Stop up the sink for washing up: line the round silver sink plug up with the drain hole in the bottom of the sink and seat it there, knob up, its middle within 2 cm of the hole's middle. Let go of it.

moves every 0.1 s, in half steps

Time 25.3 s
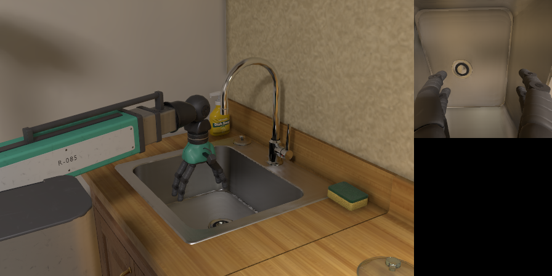C521 R489666568500600500413500451126t518426647i518574647m482574647r482426647e471604550

Rt500501500i500499500m500499500r500501500
R502500506503502497500i500498501m500498501r500502501
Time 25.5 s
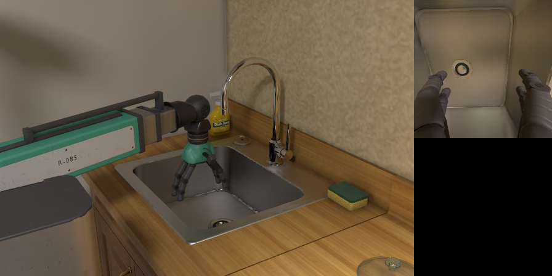C521 R489666568500600500413500451126t518426647i518573647m482573647r482427647e471604550

R505500515505506492500t500511503i500484504m500484504r500516504
R508498527512510487500t500504500i500496500m500496500r500504500
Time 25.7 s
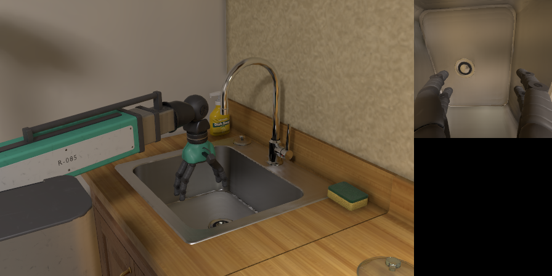C521 R490666570504600503412505454118t518432648i518566649m482566649r482434649e470604551

R510496541517514483500t500504499i500498498m500498498r500502498
R513492553520518480500t500506498i500496497m500496497r500504497
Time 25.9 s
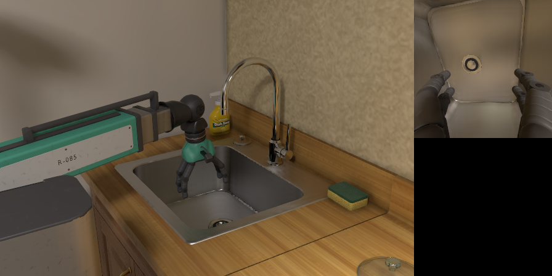C521 R491665576511599510410514460117t518433647i518566647m482566647r482434647e468604551

R515488560524522479500t500506502i500490502m500490502r500510502
R515484567525526480500t500501500i500499500m500499500r500501500
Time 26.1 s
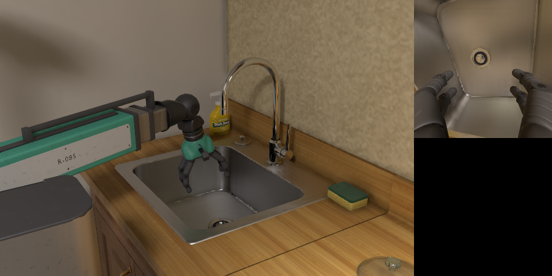C521 R493664583520596517408525470106t518438648i518560648m482560648r482440648e465604553

R518482572526528484500t500502499i500496499m500496499r500504499
R520482578526530489500t500508498i500493498m500493498r500507498
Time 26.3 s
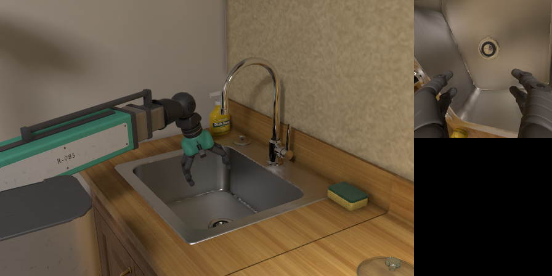C521 R495662589526594522407531479107t518437647i518560648m482560648r482440648e463604556

R522482579525530493500t500510499i500491499m500491499r500509499
R525484580524532496500t500510500i500490500m500490500r500510500
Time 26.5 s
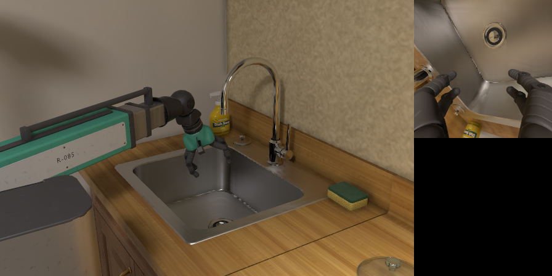C521 R498660600533590528406535497091t518446646i518553647m482553647r482447647e462604562

R529486581523534500500t500508500i500494500m500494500r500506500
R531488580522534503500t500506500i500495500m500495500r500505500
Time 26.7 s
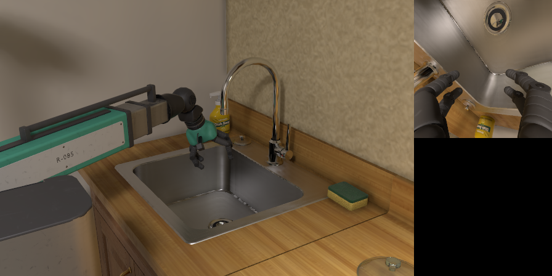C521 R502658609537588531407534512081t518451646i518549647m482549647r482451647e464604568

R534490577520534503500t500506500i500495500m500495500r500505500
R536490576519536506500t500507500i500489500m500489500r500511500
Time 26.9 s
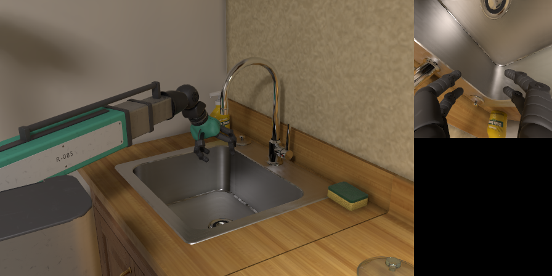C521 R506657618540586533409532527076t518454646i518546647m482546647r482454647e466604575

R540492575519536506500t500507500i500494500m500494500r500506500
R540492575519534506500t500507500i500489500m500489500r500511500
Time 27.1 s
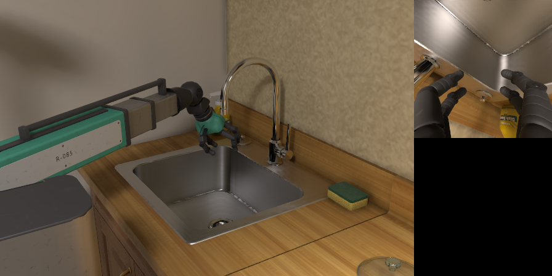C521 R510656626542584533413527541065t518459646i518541647m482541647r482459647e469604583

R541492572519534506500t500510500i500494500m500494500r500506500
R543494572520536508500t500511500i500489500m500489500r500511500
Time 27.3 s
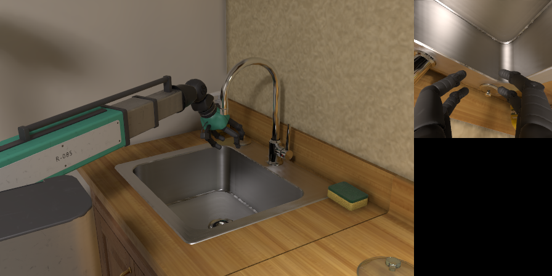C521 R515655634544583533419521554055t518465647i518536647m482536647r482464647e472604591

R543494572520536508500t500506499i500490498m500490498r500510498
R540494571520534508500t500514497i500478495m500478495r500522495
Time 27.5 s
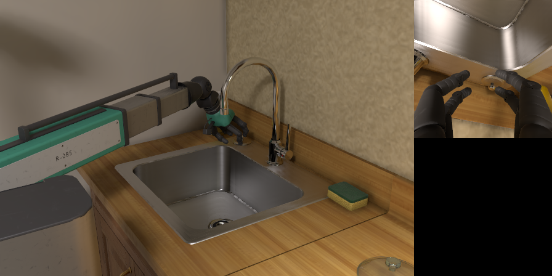C521 R519655642546582533427514566043t518470646i518529646m482529646r482471646e476604599

R537494567518532508500t500504500i500496500m500496500r500504500
R532496561515528507500t500510498i500487497m500487497r500513497
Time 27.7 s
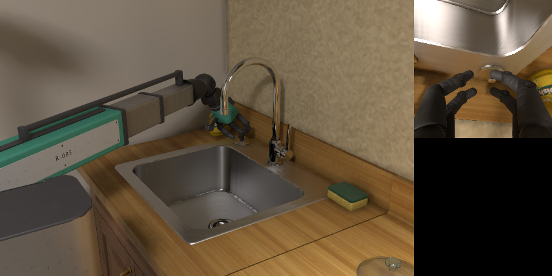C521 R524654649548581533435508575030t518476645i518521645m482521645r482479645e480604606

R526496550513524506500t500497502i500506503m500506503r500494503
R520496537510518505500
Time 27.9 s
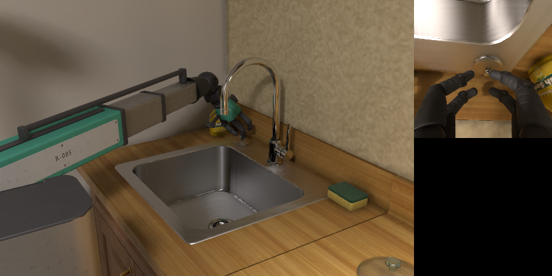C521 R526654654549581533441503581028t518476646i518521645m482521645r482479645e482604612

R515498524508512504500
R509498514
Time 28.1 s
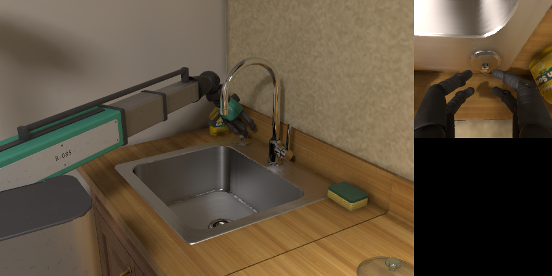C521 R527654656549581533444501583035t518474647i518525647m482525647r482475647e484604615

R504498505502502499500
hold
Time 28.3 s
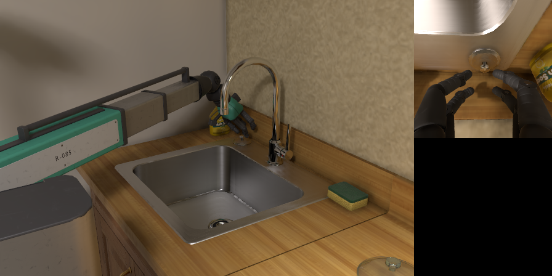C521 R528654657550580533445500583036t518473647i518526647m482526647r482474647e484604616

hold
hold
R501504502499500503500
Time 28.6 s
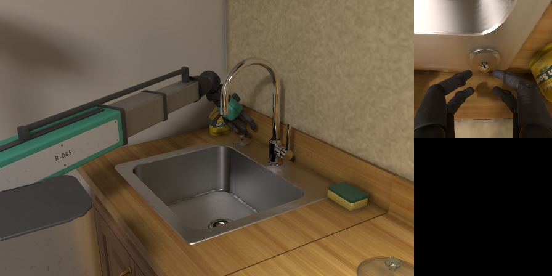C521 R528654657549580533445500583036t518473647i518526647m482526647r482474647e484604616

R503506503498500505500
R505508507496500506500
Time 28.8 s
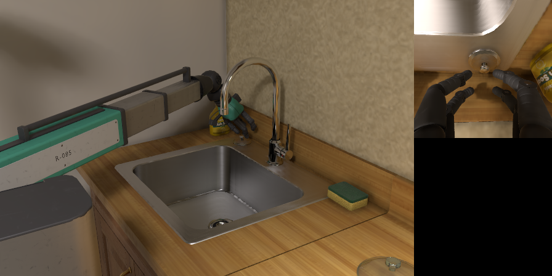C521 R528655657548582532445500583036t518473647i518526647m482526647r482474647e485604616

R505510507496500506500
R505510507495500508500
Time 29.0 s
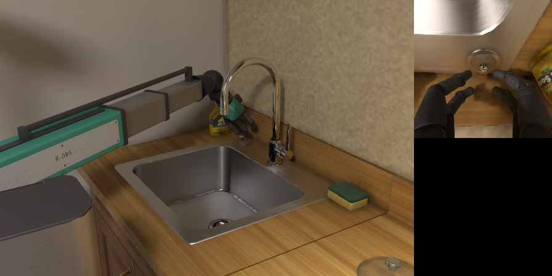C521 R529656658546584531445500583036t518473647i518526647m482526647r482474647e486604618

R504510505495500508500
R503508503494500506500
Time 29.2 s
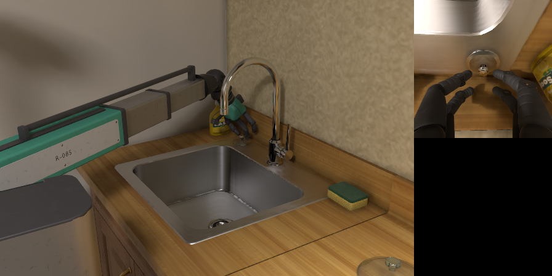C521 R529657659543586529445500583036t518473647i518526647m482526647r482474647e488604620

R501508502496500506500
R501506502
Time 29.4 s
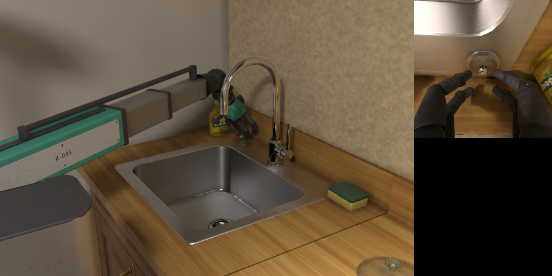C521 R529657659542587528445500583036t518473647i518526647m482526647r482474647e490604621

R500504500499500503500
R500502500
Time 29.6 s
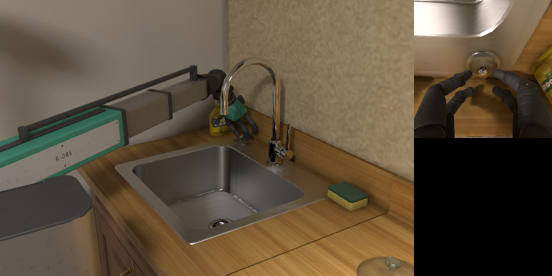C521 R529658659541587527445500583036t518473647i518526647m482526647r482474647e490604621

Rt500509500i500491500m500491500r500509500
R500500500t500512500i500487500m500487500r500513500
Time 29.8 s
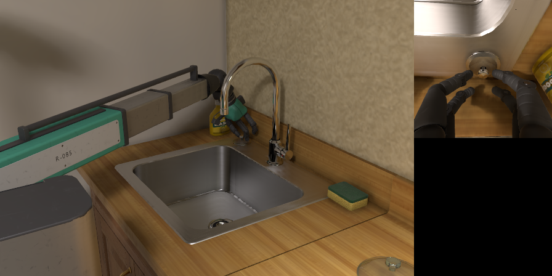C521 R529658659541587527445500583028t518478647i518522647m482522647r482478647e490604621

Rt500513500i500487500m500487500r500513500
Rt500503499i500495498m500495498r500505498
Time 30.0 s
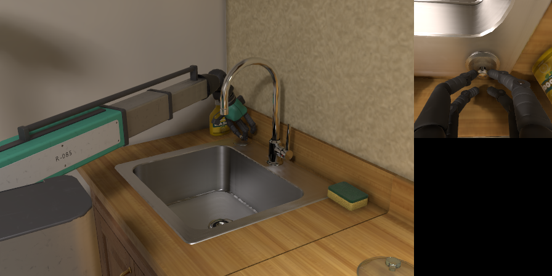C521 R529658659541587527445500583017t518483647i518517648m482515647r482485647e490604621

Rt500507496i500488494m500490495r500510495
Rt500513493i500479490m500483491r500517491
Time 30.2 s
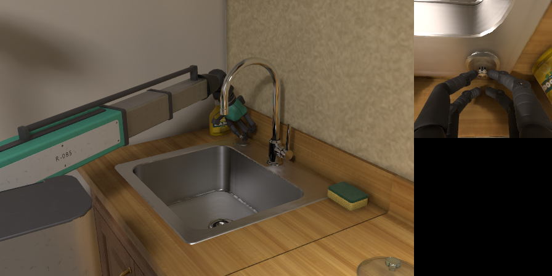C521 R529658659541587527445500583016t518483646i518515646m482510644r482490644e490604621

Rt500517492i500477489m500481490r500519490
Rt500516493m500487493r500513493
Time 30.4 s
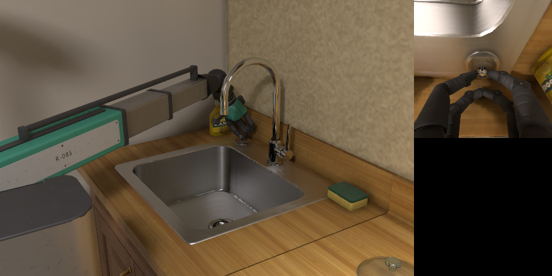C521 R529658659541587527445500583014t518484646i518515646m482506642r482494642e490604621

Rt500517494i500477490m500487494r500513494
Rt500514495i500480492m500490496r500510496
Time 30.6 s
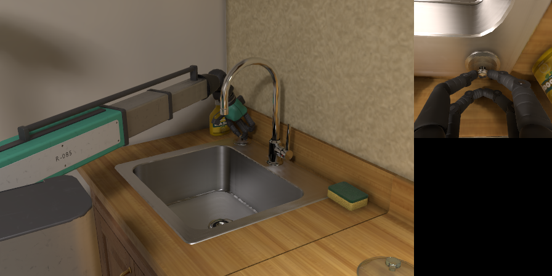C521 R529658659541587527445500583014t518485646i518515646m482506642r482494642e490604621

Rt500508498i500487496m500497500r500503500
Rt500506497i500489496m500499500r500501500
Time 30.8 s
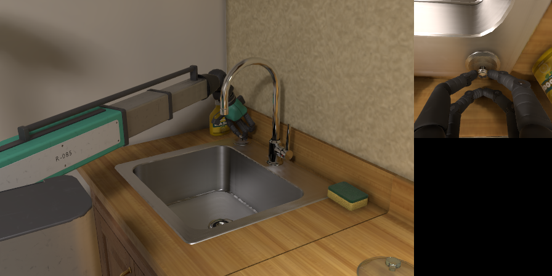C521 R529658659541587527445500583015t518484646i518515646m482506643r482494643e490604621

Rt500507497i500489496
R499498498
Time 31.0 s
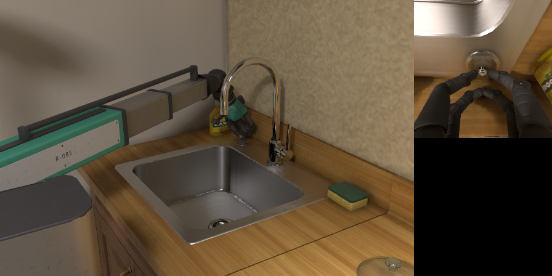C521 R529658659541587527445500583015t518484646i518515646m482507643r482493643e490604621

R497494497502500495500
R493488492507498489500
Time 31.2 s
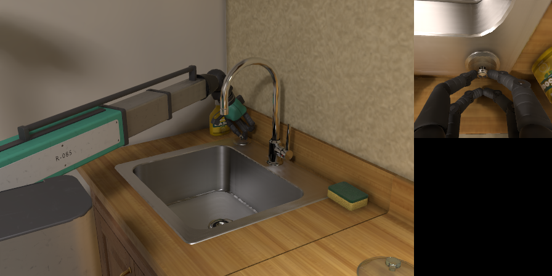C521 R529657658543586528444500583015t518484646i518515646m482507643r482493643e489604621

R485482482510496486500
R469480462510494486500
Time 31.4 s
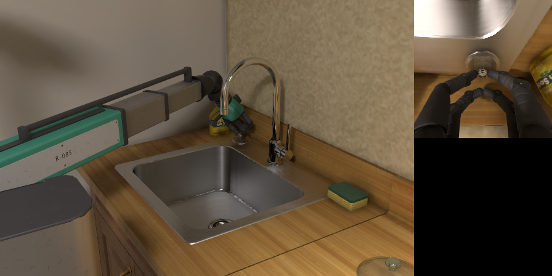C521 R527655656547582532443500582015t518484646i518515646m482507643r482493643e486604617

R451484439509490490500
R438490422506488494500
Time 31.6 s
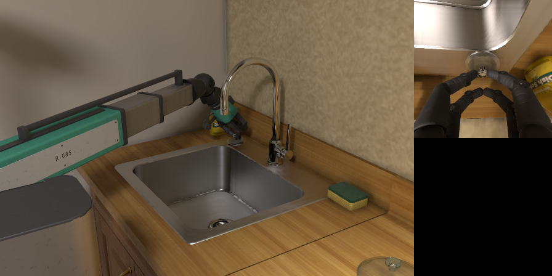C521 R522654651548580536441500580015t518484646i518515646m482507643r482493643e479604608

R434494417501486497500
R436500417500486500500
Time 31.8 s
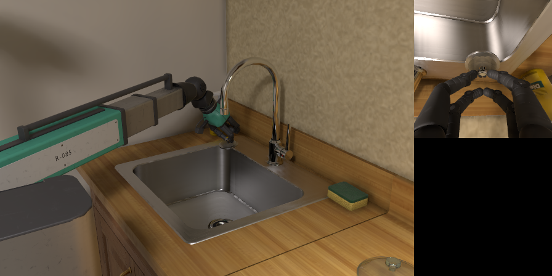C521 R515653642547579539436500577015t518484646i518515646m482507643r482493643e472604597

R439500413500486500500
R446500409500488500500
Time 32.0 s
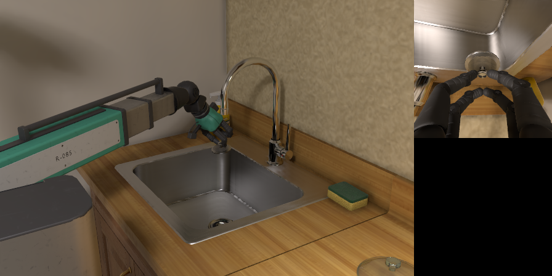C521 R507653630545579542432500573015t518484646i518515646m482507643r482493643e467604586

R453500404500490500500
R465502402498490501500
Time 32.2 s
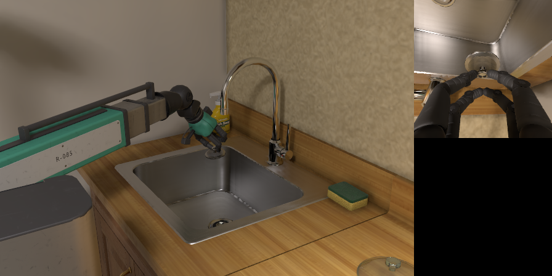C521 R502653619543579544429500570015t518484646i518515646m482507643r482493643e462604575

R478502397498492501500
R493500398
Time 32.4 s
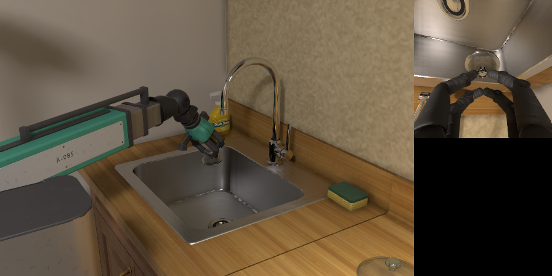C521 R500653608542579545427500568015t518484646i518515646m482507643r482493643e459604563

R510500403
R518500415500502500500
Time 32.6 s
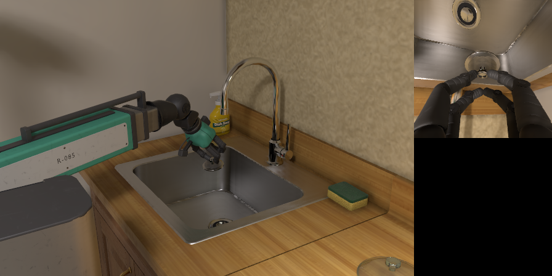C521 R501653597542579545427500568015t518484646i518515646m482507643r482493643e459604553

R522500431500504500500
R520500448
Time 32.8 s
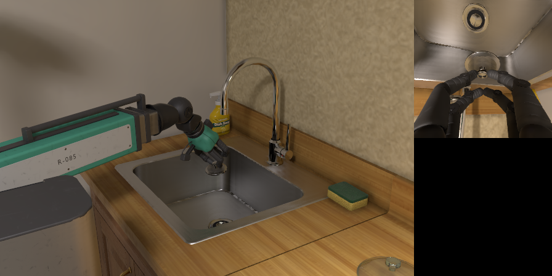C521 R503653592542579544428500569015t518484646i518515646m482507643r482493643e460604546

R518500466498502501500
R510500481498502501500
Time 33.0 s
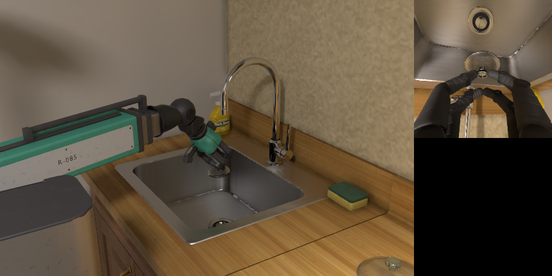C521 R505653587542579544428500570015t518484646i518515646m482507643r482493643e461604543

R504500492
hold
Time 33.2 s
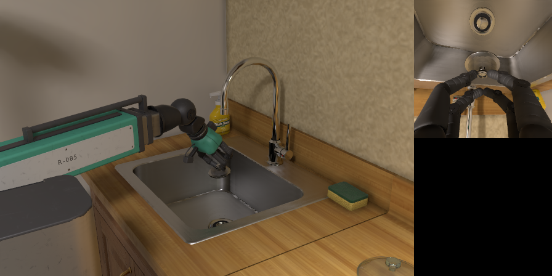C521 R505653587543579543429500570015t518484646i518515646m482507643r482493643e462604542

hold
hold
R500504500
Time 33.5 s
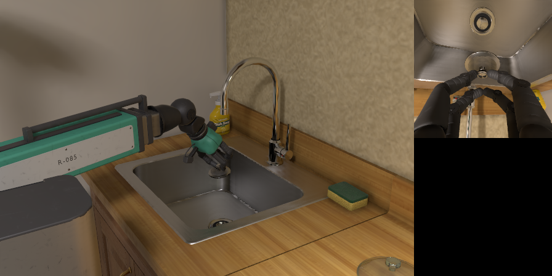C521 R505653587543579543429500570015t518484646i518515646m482507643r482493643e462604542

R500512500e500512500
R500522500e500524500
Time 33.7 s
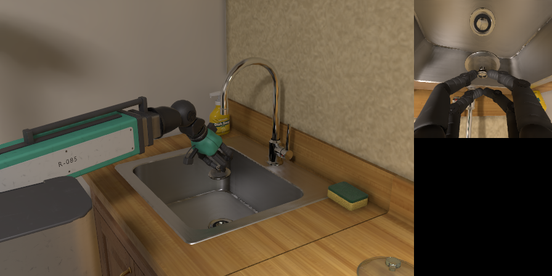C521 R505655587543579543429500570015t518484646i518515646m482507643r482493643e462605542

R500534500e500534500
R500546500e503540501
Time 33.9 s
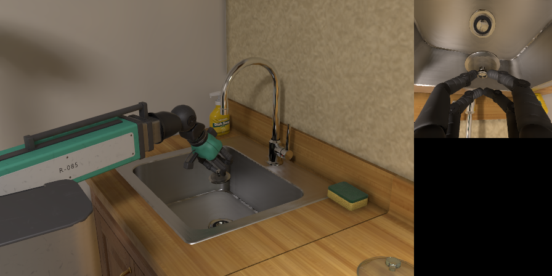C521 R505657587543579543429500570015t518484646i518515646m482507643r482493643e462609542

R500554500e504544505
R500556500e504544505
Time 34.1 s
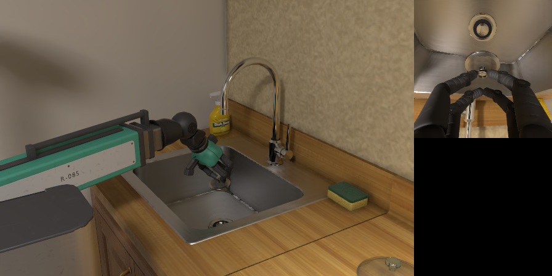C521 R506664587542580543429500570015t518484646i518515646m482507643r482493643e462614543

R500554500e503544503
R500552500e501544502
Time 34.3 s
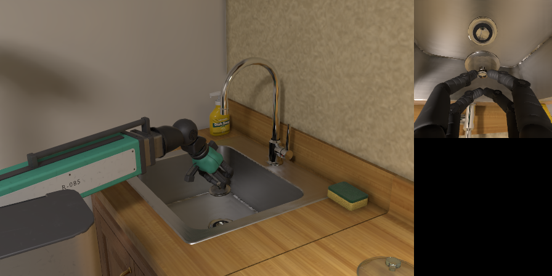C521 R506670587542580542429500570015t518484646i518515646m482507643r482493643e462619543

R500550500e500544500
R500552500e500544500
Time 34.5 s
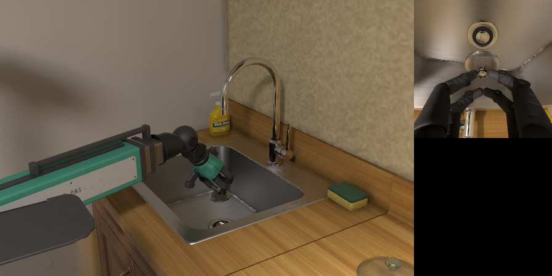C521 R506674587542580542429500570015t518484646i518515646m482507643r482493643e462624543

R500550500e500544500
R500552500e500544500
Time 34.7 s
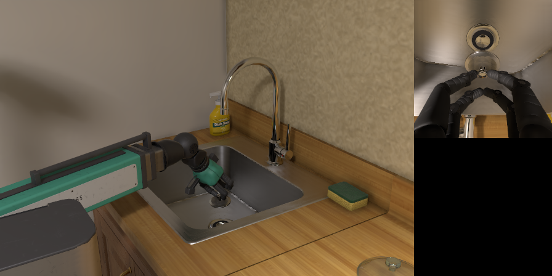C521 R506679587542580542429500570015t518484646i518515646m482507643r482493643e462629543

R500552500e500544500
R500550500e500544500
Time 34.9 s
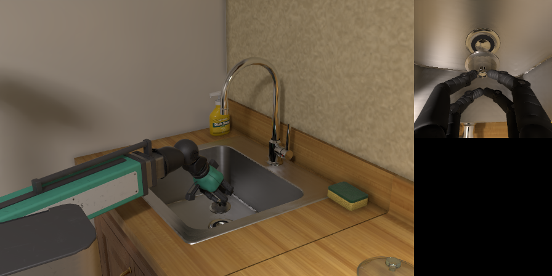C521 R506685587542580542429500570015t518484646i518515646m482507643r482493643e462634543

R500550500e500544500
R500550500e500544500
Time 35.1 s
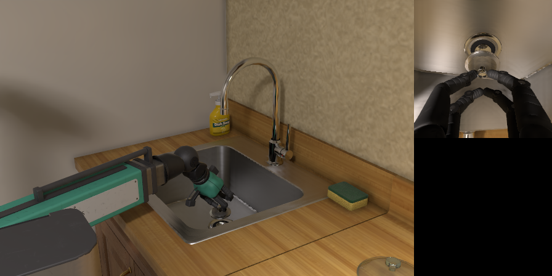C521 R506689587542580542429500570015t518484646i518515646m482507643r482493643e462639543

R500550500e500544500
R500542500e497544497
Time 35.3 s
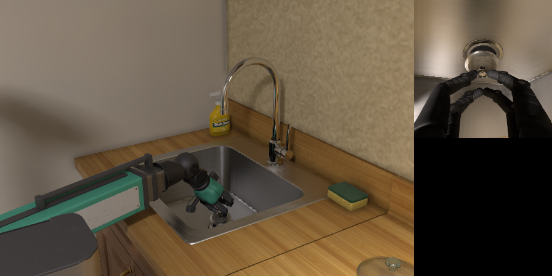C521 R506693587542580542429500570015t518484646i518515646m482507643r482493643e462644543

R500532500e494536496
R499516498e497518497
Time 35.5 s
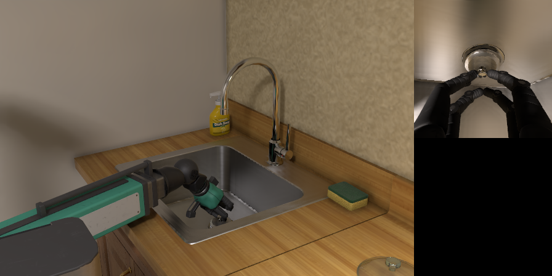C521 R506697587543579543429500570015t518484646i518515646m482507643r482493643e462648542

hold
R500498500
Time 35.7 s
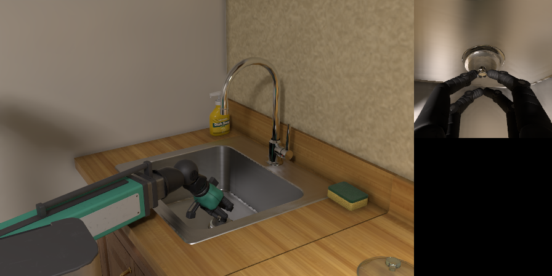C521 R506697587543579543429500570015t518484646i518515646m482507643r482493643e462649542

hold
hold
R501502502
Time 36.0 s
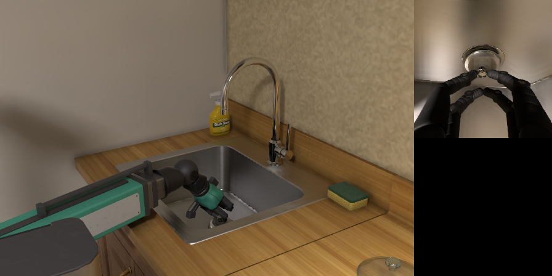C521 R506697587543579543429500570015t518484646i518515646m482507643r482493643e462649542

R502504506499500503500
R503506509497500503500
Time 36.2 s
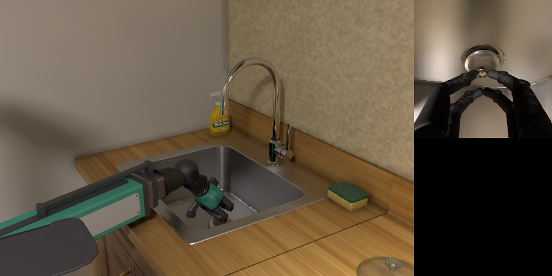C521 R506698587542580543429500570015t518484646i518515646m482507643r482493643e462649543

R505508509497500503500
R505508507495500504500
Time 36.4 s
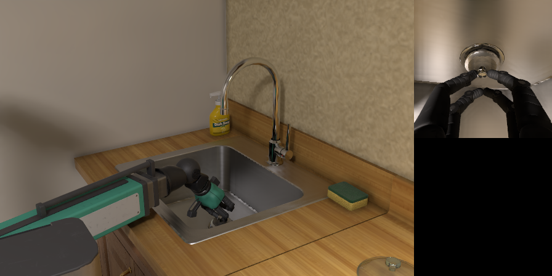C521 R506698588541581542429500570015t518484646i518515646m482507643r482493643e463649545

R505508507496500506500
R502506506496500506500
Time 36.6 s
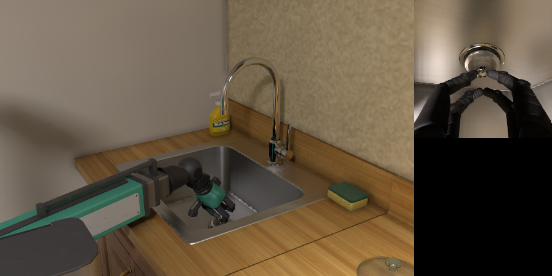C521 R507699589540582541429500570015t518484646i518515646m482507643r482493643e465649546

R503506503495500504500
R501506502
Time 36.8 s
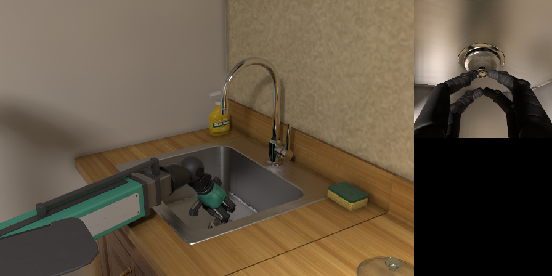C521 R507700589538584539429500570015t518484646i518515646m482507643r482493643e466649547

R501504502497500503500
R500502500
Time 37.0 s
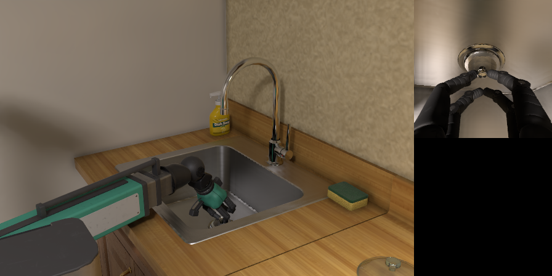C521 R507701589537584538429500570015t518484646i518515646m482507643r482493643e466649548

R502502499499500503500
R500504500499500503500
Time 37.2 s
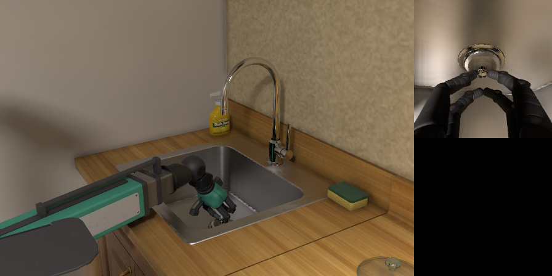C521 R507701589537585538429500570015t518484646i518515646m482507643r482493643e467648548

R500506500497500503500t500508497i500490497
hold
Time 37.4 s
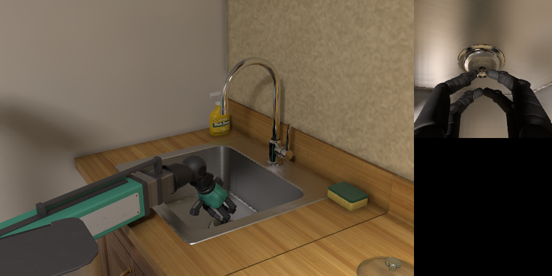C521 R507701589536586537429499570015t518484646i518516646m482507643r482493643e468648549

R500504500498500501500
R501504502496500501500t500510496i500487495m500496498r500504498
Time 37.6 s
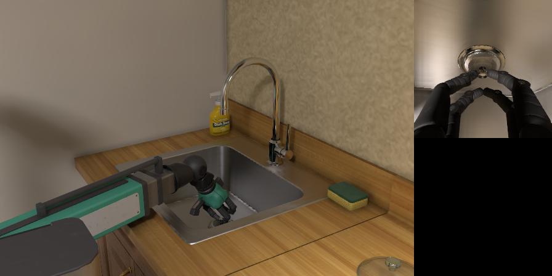C521 R507702589535586536429500570015t518484646i518516647m482507643r482493643e468649549

R501504502497500503500t500511496i500484494m500493497r500507497
R501504502t500513495i500482493m500491496r500509496
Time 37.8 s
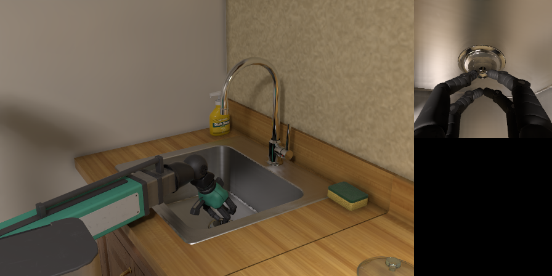C521 R507702589534587535429500570015t518485646i518515646m482506643r482494643e468648550

R500504500499500503500t500514494i500480492m500489495r500511495
R500500500500500500500t500516493i500478490m500487493r500513493
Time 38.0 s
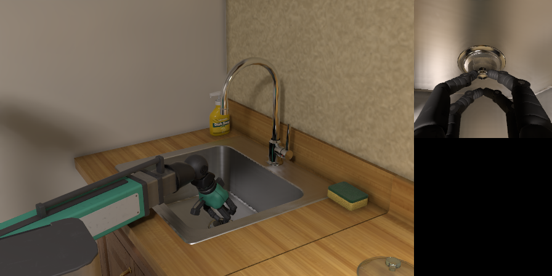C521 R507702589534587535429500570014t518485646i518515646m482506643r482494643e469649550

R500498500500500500500t501516493i500477490m500486493r500514493
hold
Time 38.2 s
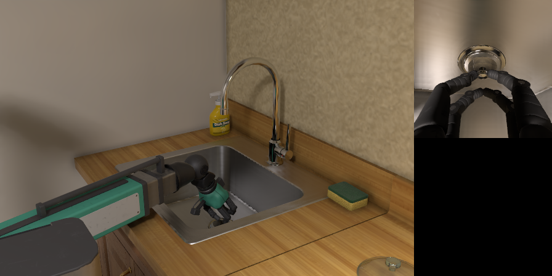C521 R507702590534587535429500570013t518485646i518515646m482505643r482495643e469649550

hold
hold
hold
R500500500
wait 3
Rt500514494i500480491m500489494r500511494
Rt500506498i500491497m500495498r500505498
Rt500499500i500501500m500501500r500499500
Rt500498500i500502500m500503500r500497500
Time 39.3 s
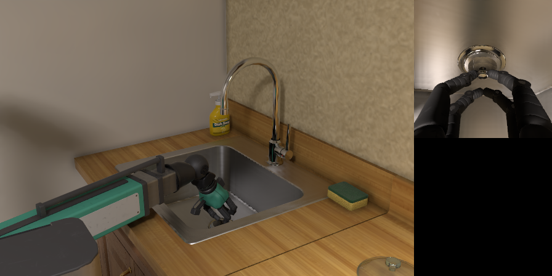C521 R507702590534587535429500570016t518484646i518517646m482507643r482493643e469649550

Rt500497500i500503500m500504500r500496500
Rt500496500i500503500m500504500r500496500
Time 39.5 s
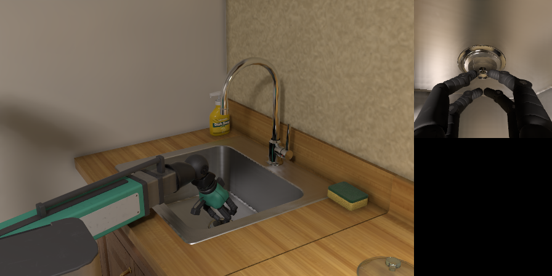C521 R507702590534587535429500570019t518482646i518518646m482509643r482491643e469649550

Rt500490500i500510500m500513502r500487502
Rt500493501m500514503r500486503
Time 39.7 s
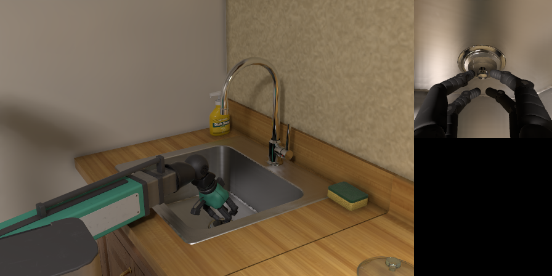C521 R507702590534587535429500570030t518476646i518522646m482515644r482485644e469649550

Ri500506500m500513502r500487502
Rm500508502r500492502
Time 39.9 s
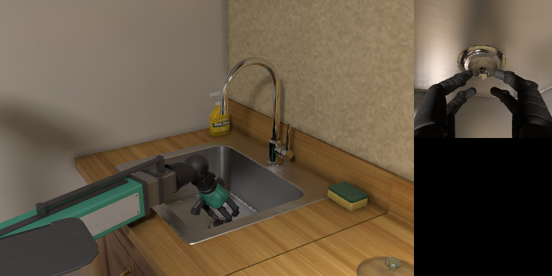C521 R507702590534587535429500570035t518474647i518526646m482523646r482477646e469649550

Rt500499500
hold
Rm500501500r500499500
Rm500501500r500499500
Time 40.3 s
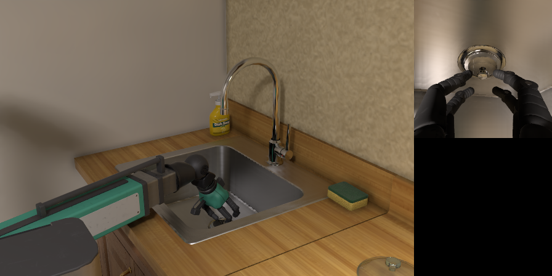C521 R507702590534587535429500570036t518474647i518526646m482526647r482474647e469649550

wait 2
R500494500
R500484500e500484500
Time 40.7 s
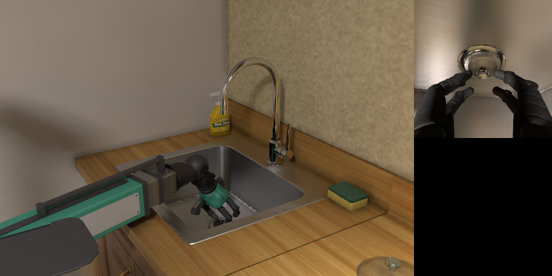C521 R507702590534587535429500570036t518474647i518526646m482526647r482474647e469648550

R500472500e500472500
R500458500e497462499
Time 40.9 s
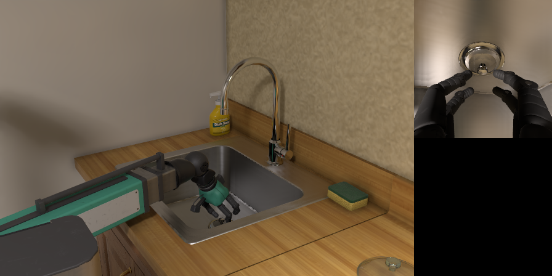C521 R507700590534587535429500570036t518474647i518526646m482526647r482474647e469645550

R500448500e496456495
R500442500e494456494
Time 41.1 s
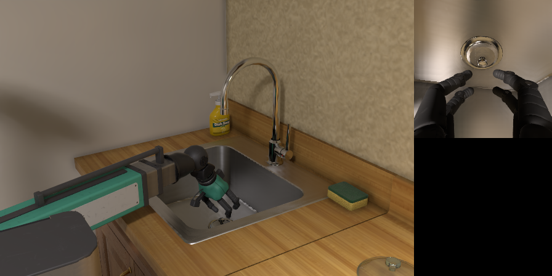C521 R507695590534587535429500570036t518474647i518526646m482526647r482474647e469640550

R500444500e496456495
R500448500e497456499
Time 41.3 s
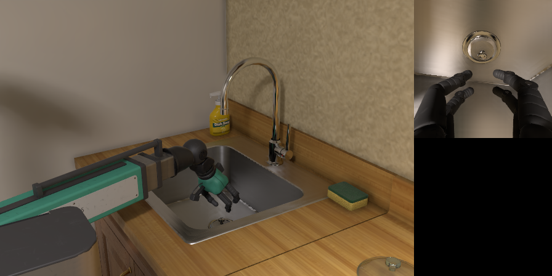C521 R507688590535586536429500570036t518474647i518526646m482526647r482474647e468635550

R500446500e499456498
R500448500e500456500
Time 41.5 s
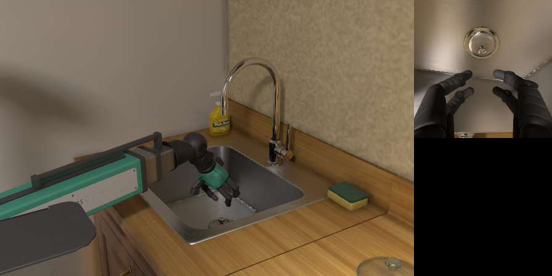C521 R507685590535586536429500570036t518474647i518526646m482526647r482474647e468630550

R500448500e500456500
R500446500e497456499
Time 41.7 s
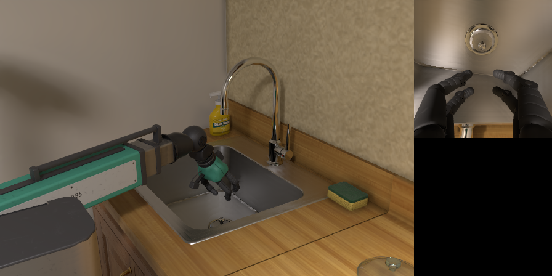C521 R507678590535586536429500570036t518474647i518526646m482526647r482474647e468625550

R500448500e500456500
R500448500e500456500
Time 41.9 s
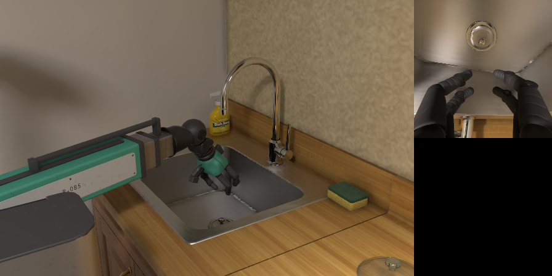C521 R507673589535586536429500570036t518474647i518526646m482526647r482474647e468620550

R501450502e501456502
R500458500e504456505
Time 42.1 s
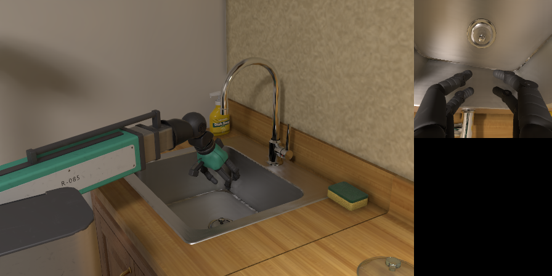C521 R507668590535587536429500570036t518474647i518526646m482526647r482474647e468615550

R500470500e504468505
hold
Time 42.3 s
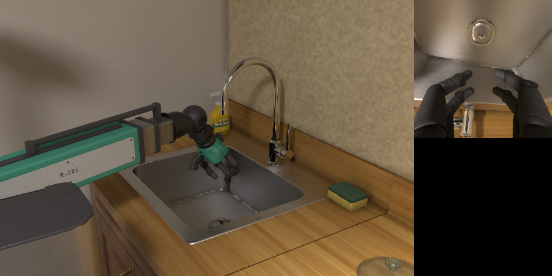C521 R507665590534587535429500570036t518474647i518526646m482526647r482474647e469611550

hold
hold
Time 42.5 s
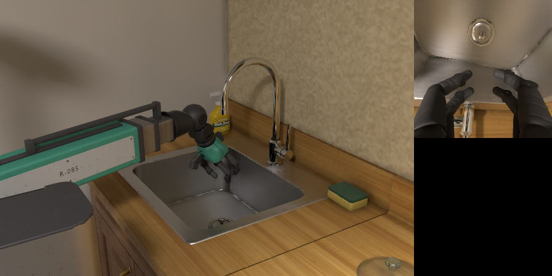C521 R507665590534587535429500570036t518474647i518526646m482526647r482474647e469611550

hold
hold
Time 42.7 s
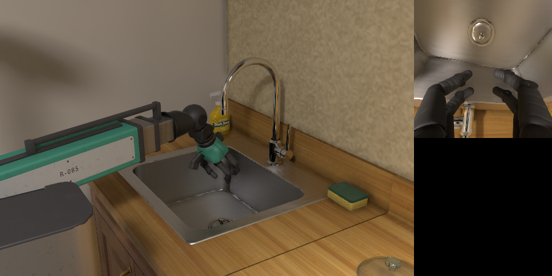C521 R507665590534587535429500570036t518474647i518526646m482526647r482474647e469611550

hold
hold
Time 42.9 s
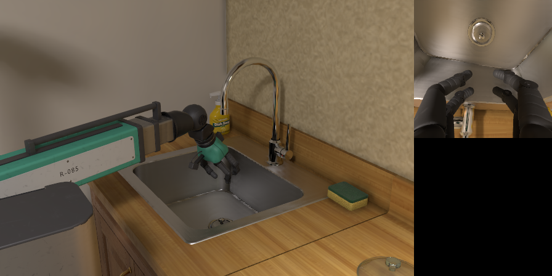C521 R507665590534587535429500570036t518474647i518526646m482526647r482474647e469611550

hold
hold
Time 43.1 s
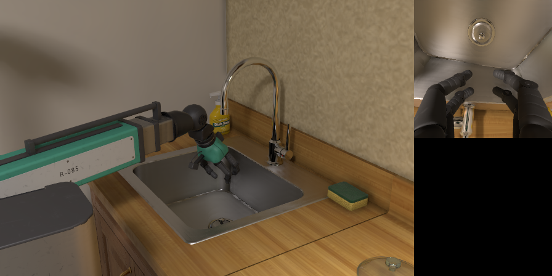C521 R507665590534587535429500570036t518474647i518526646m482526647r482474647e469611550

hold
hold
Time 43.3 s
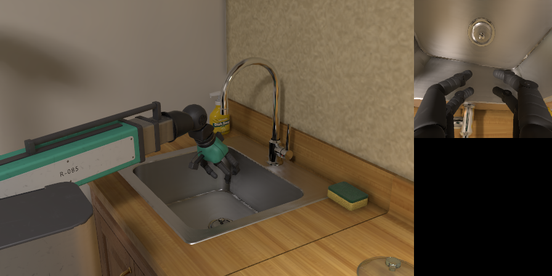C521 R507665590534587535429500570036t518474647i518526646m482526647r482474647e469611550

done
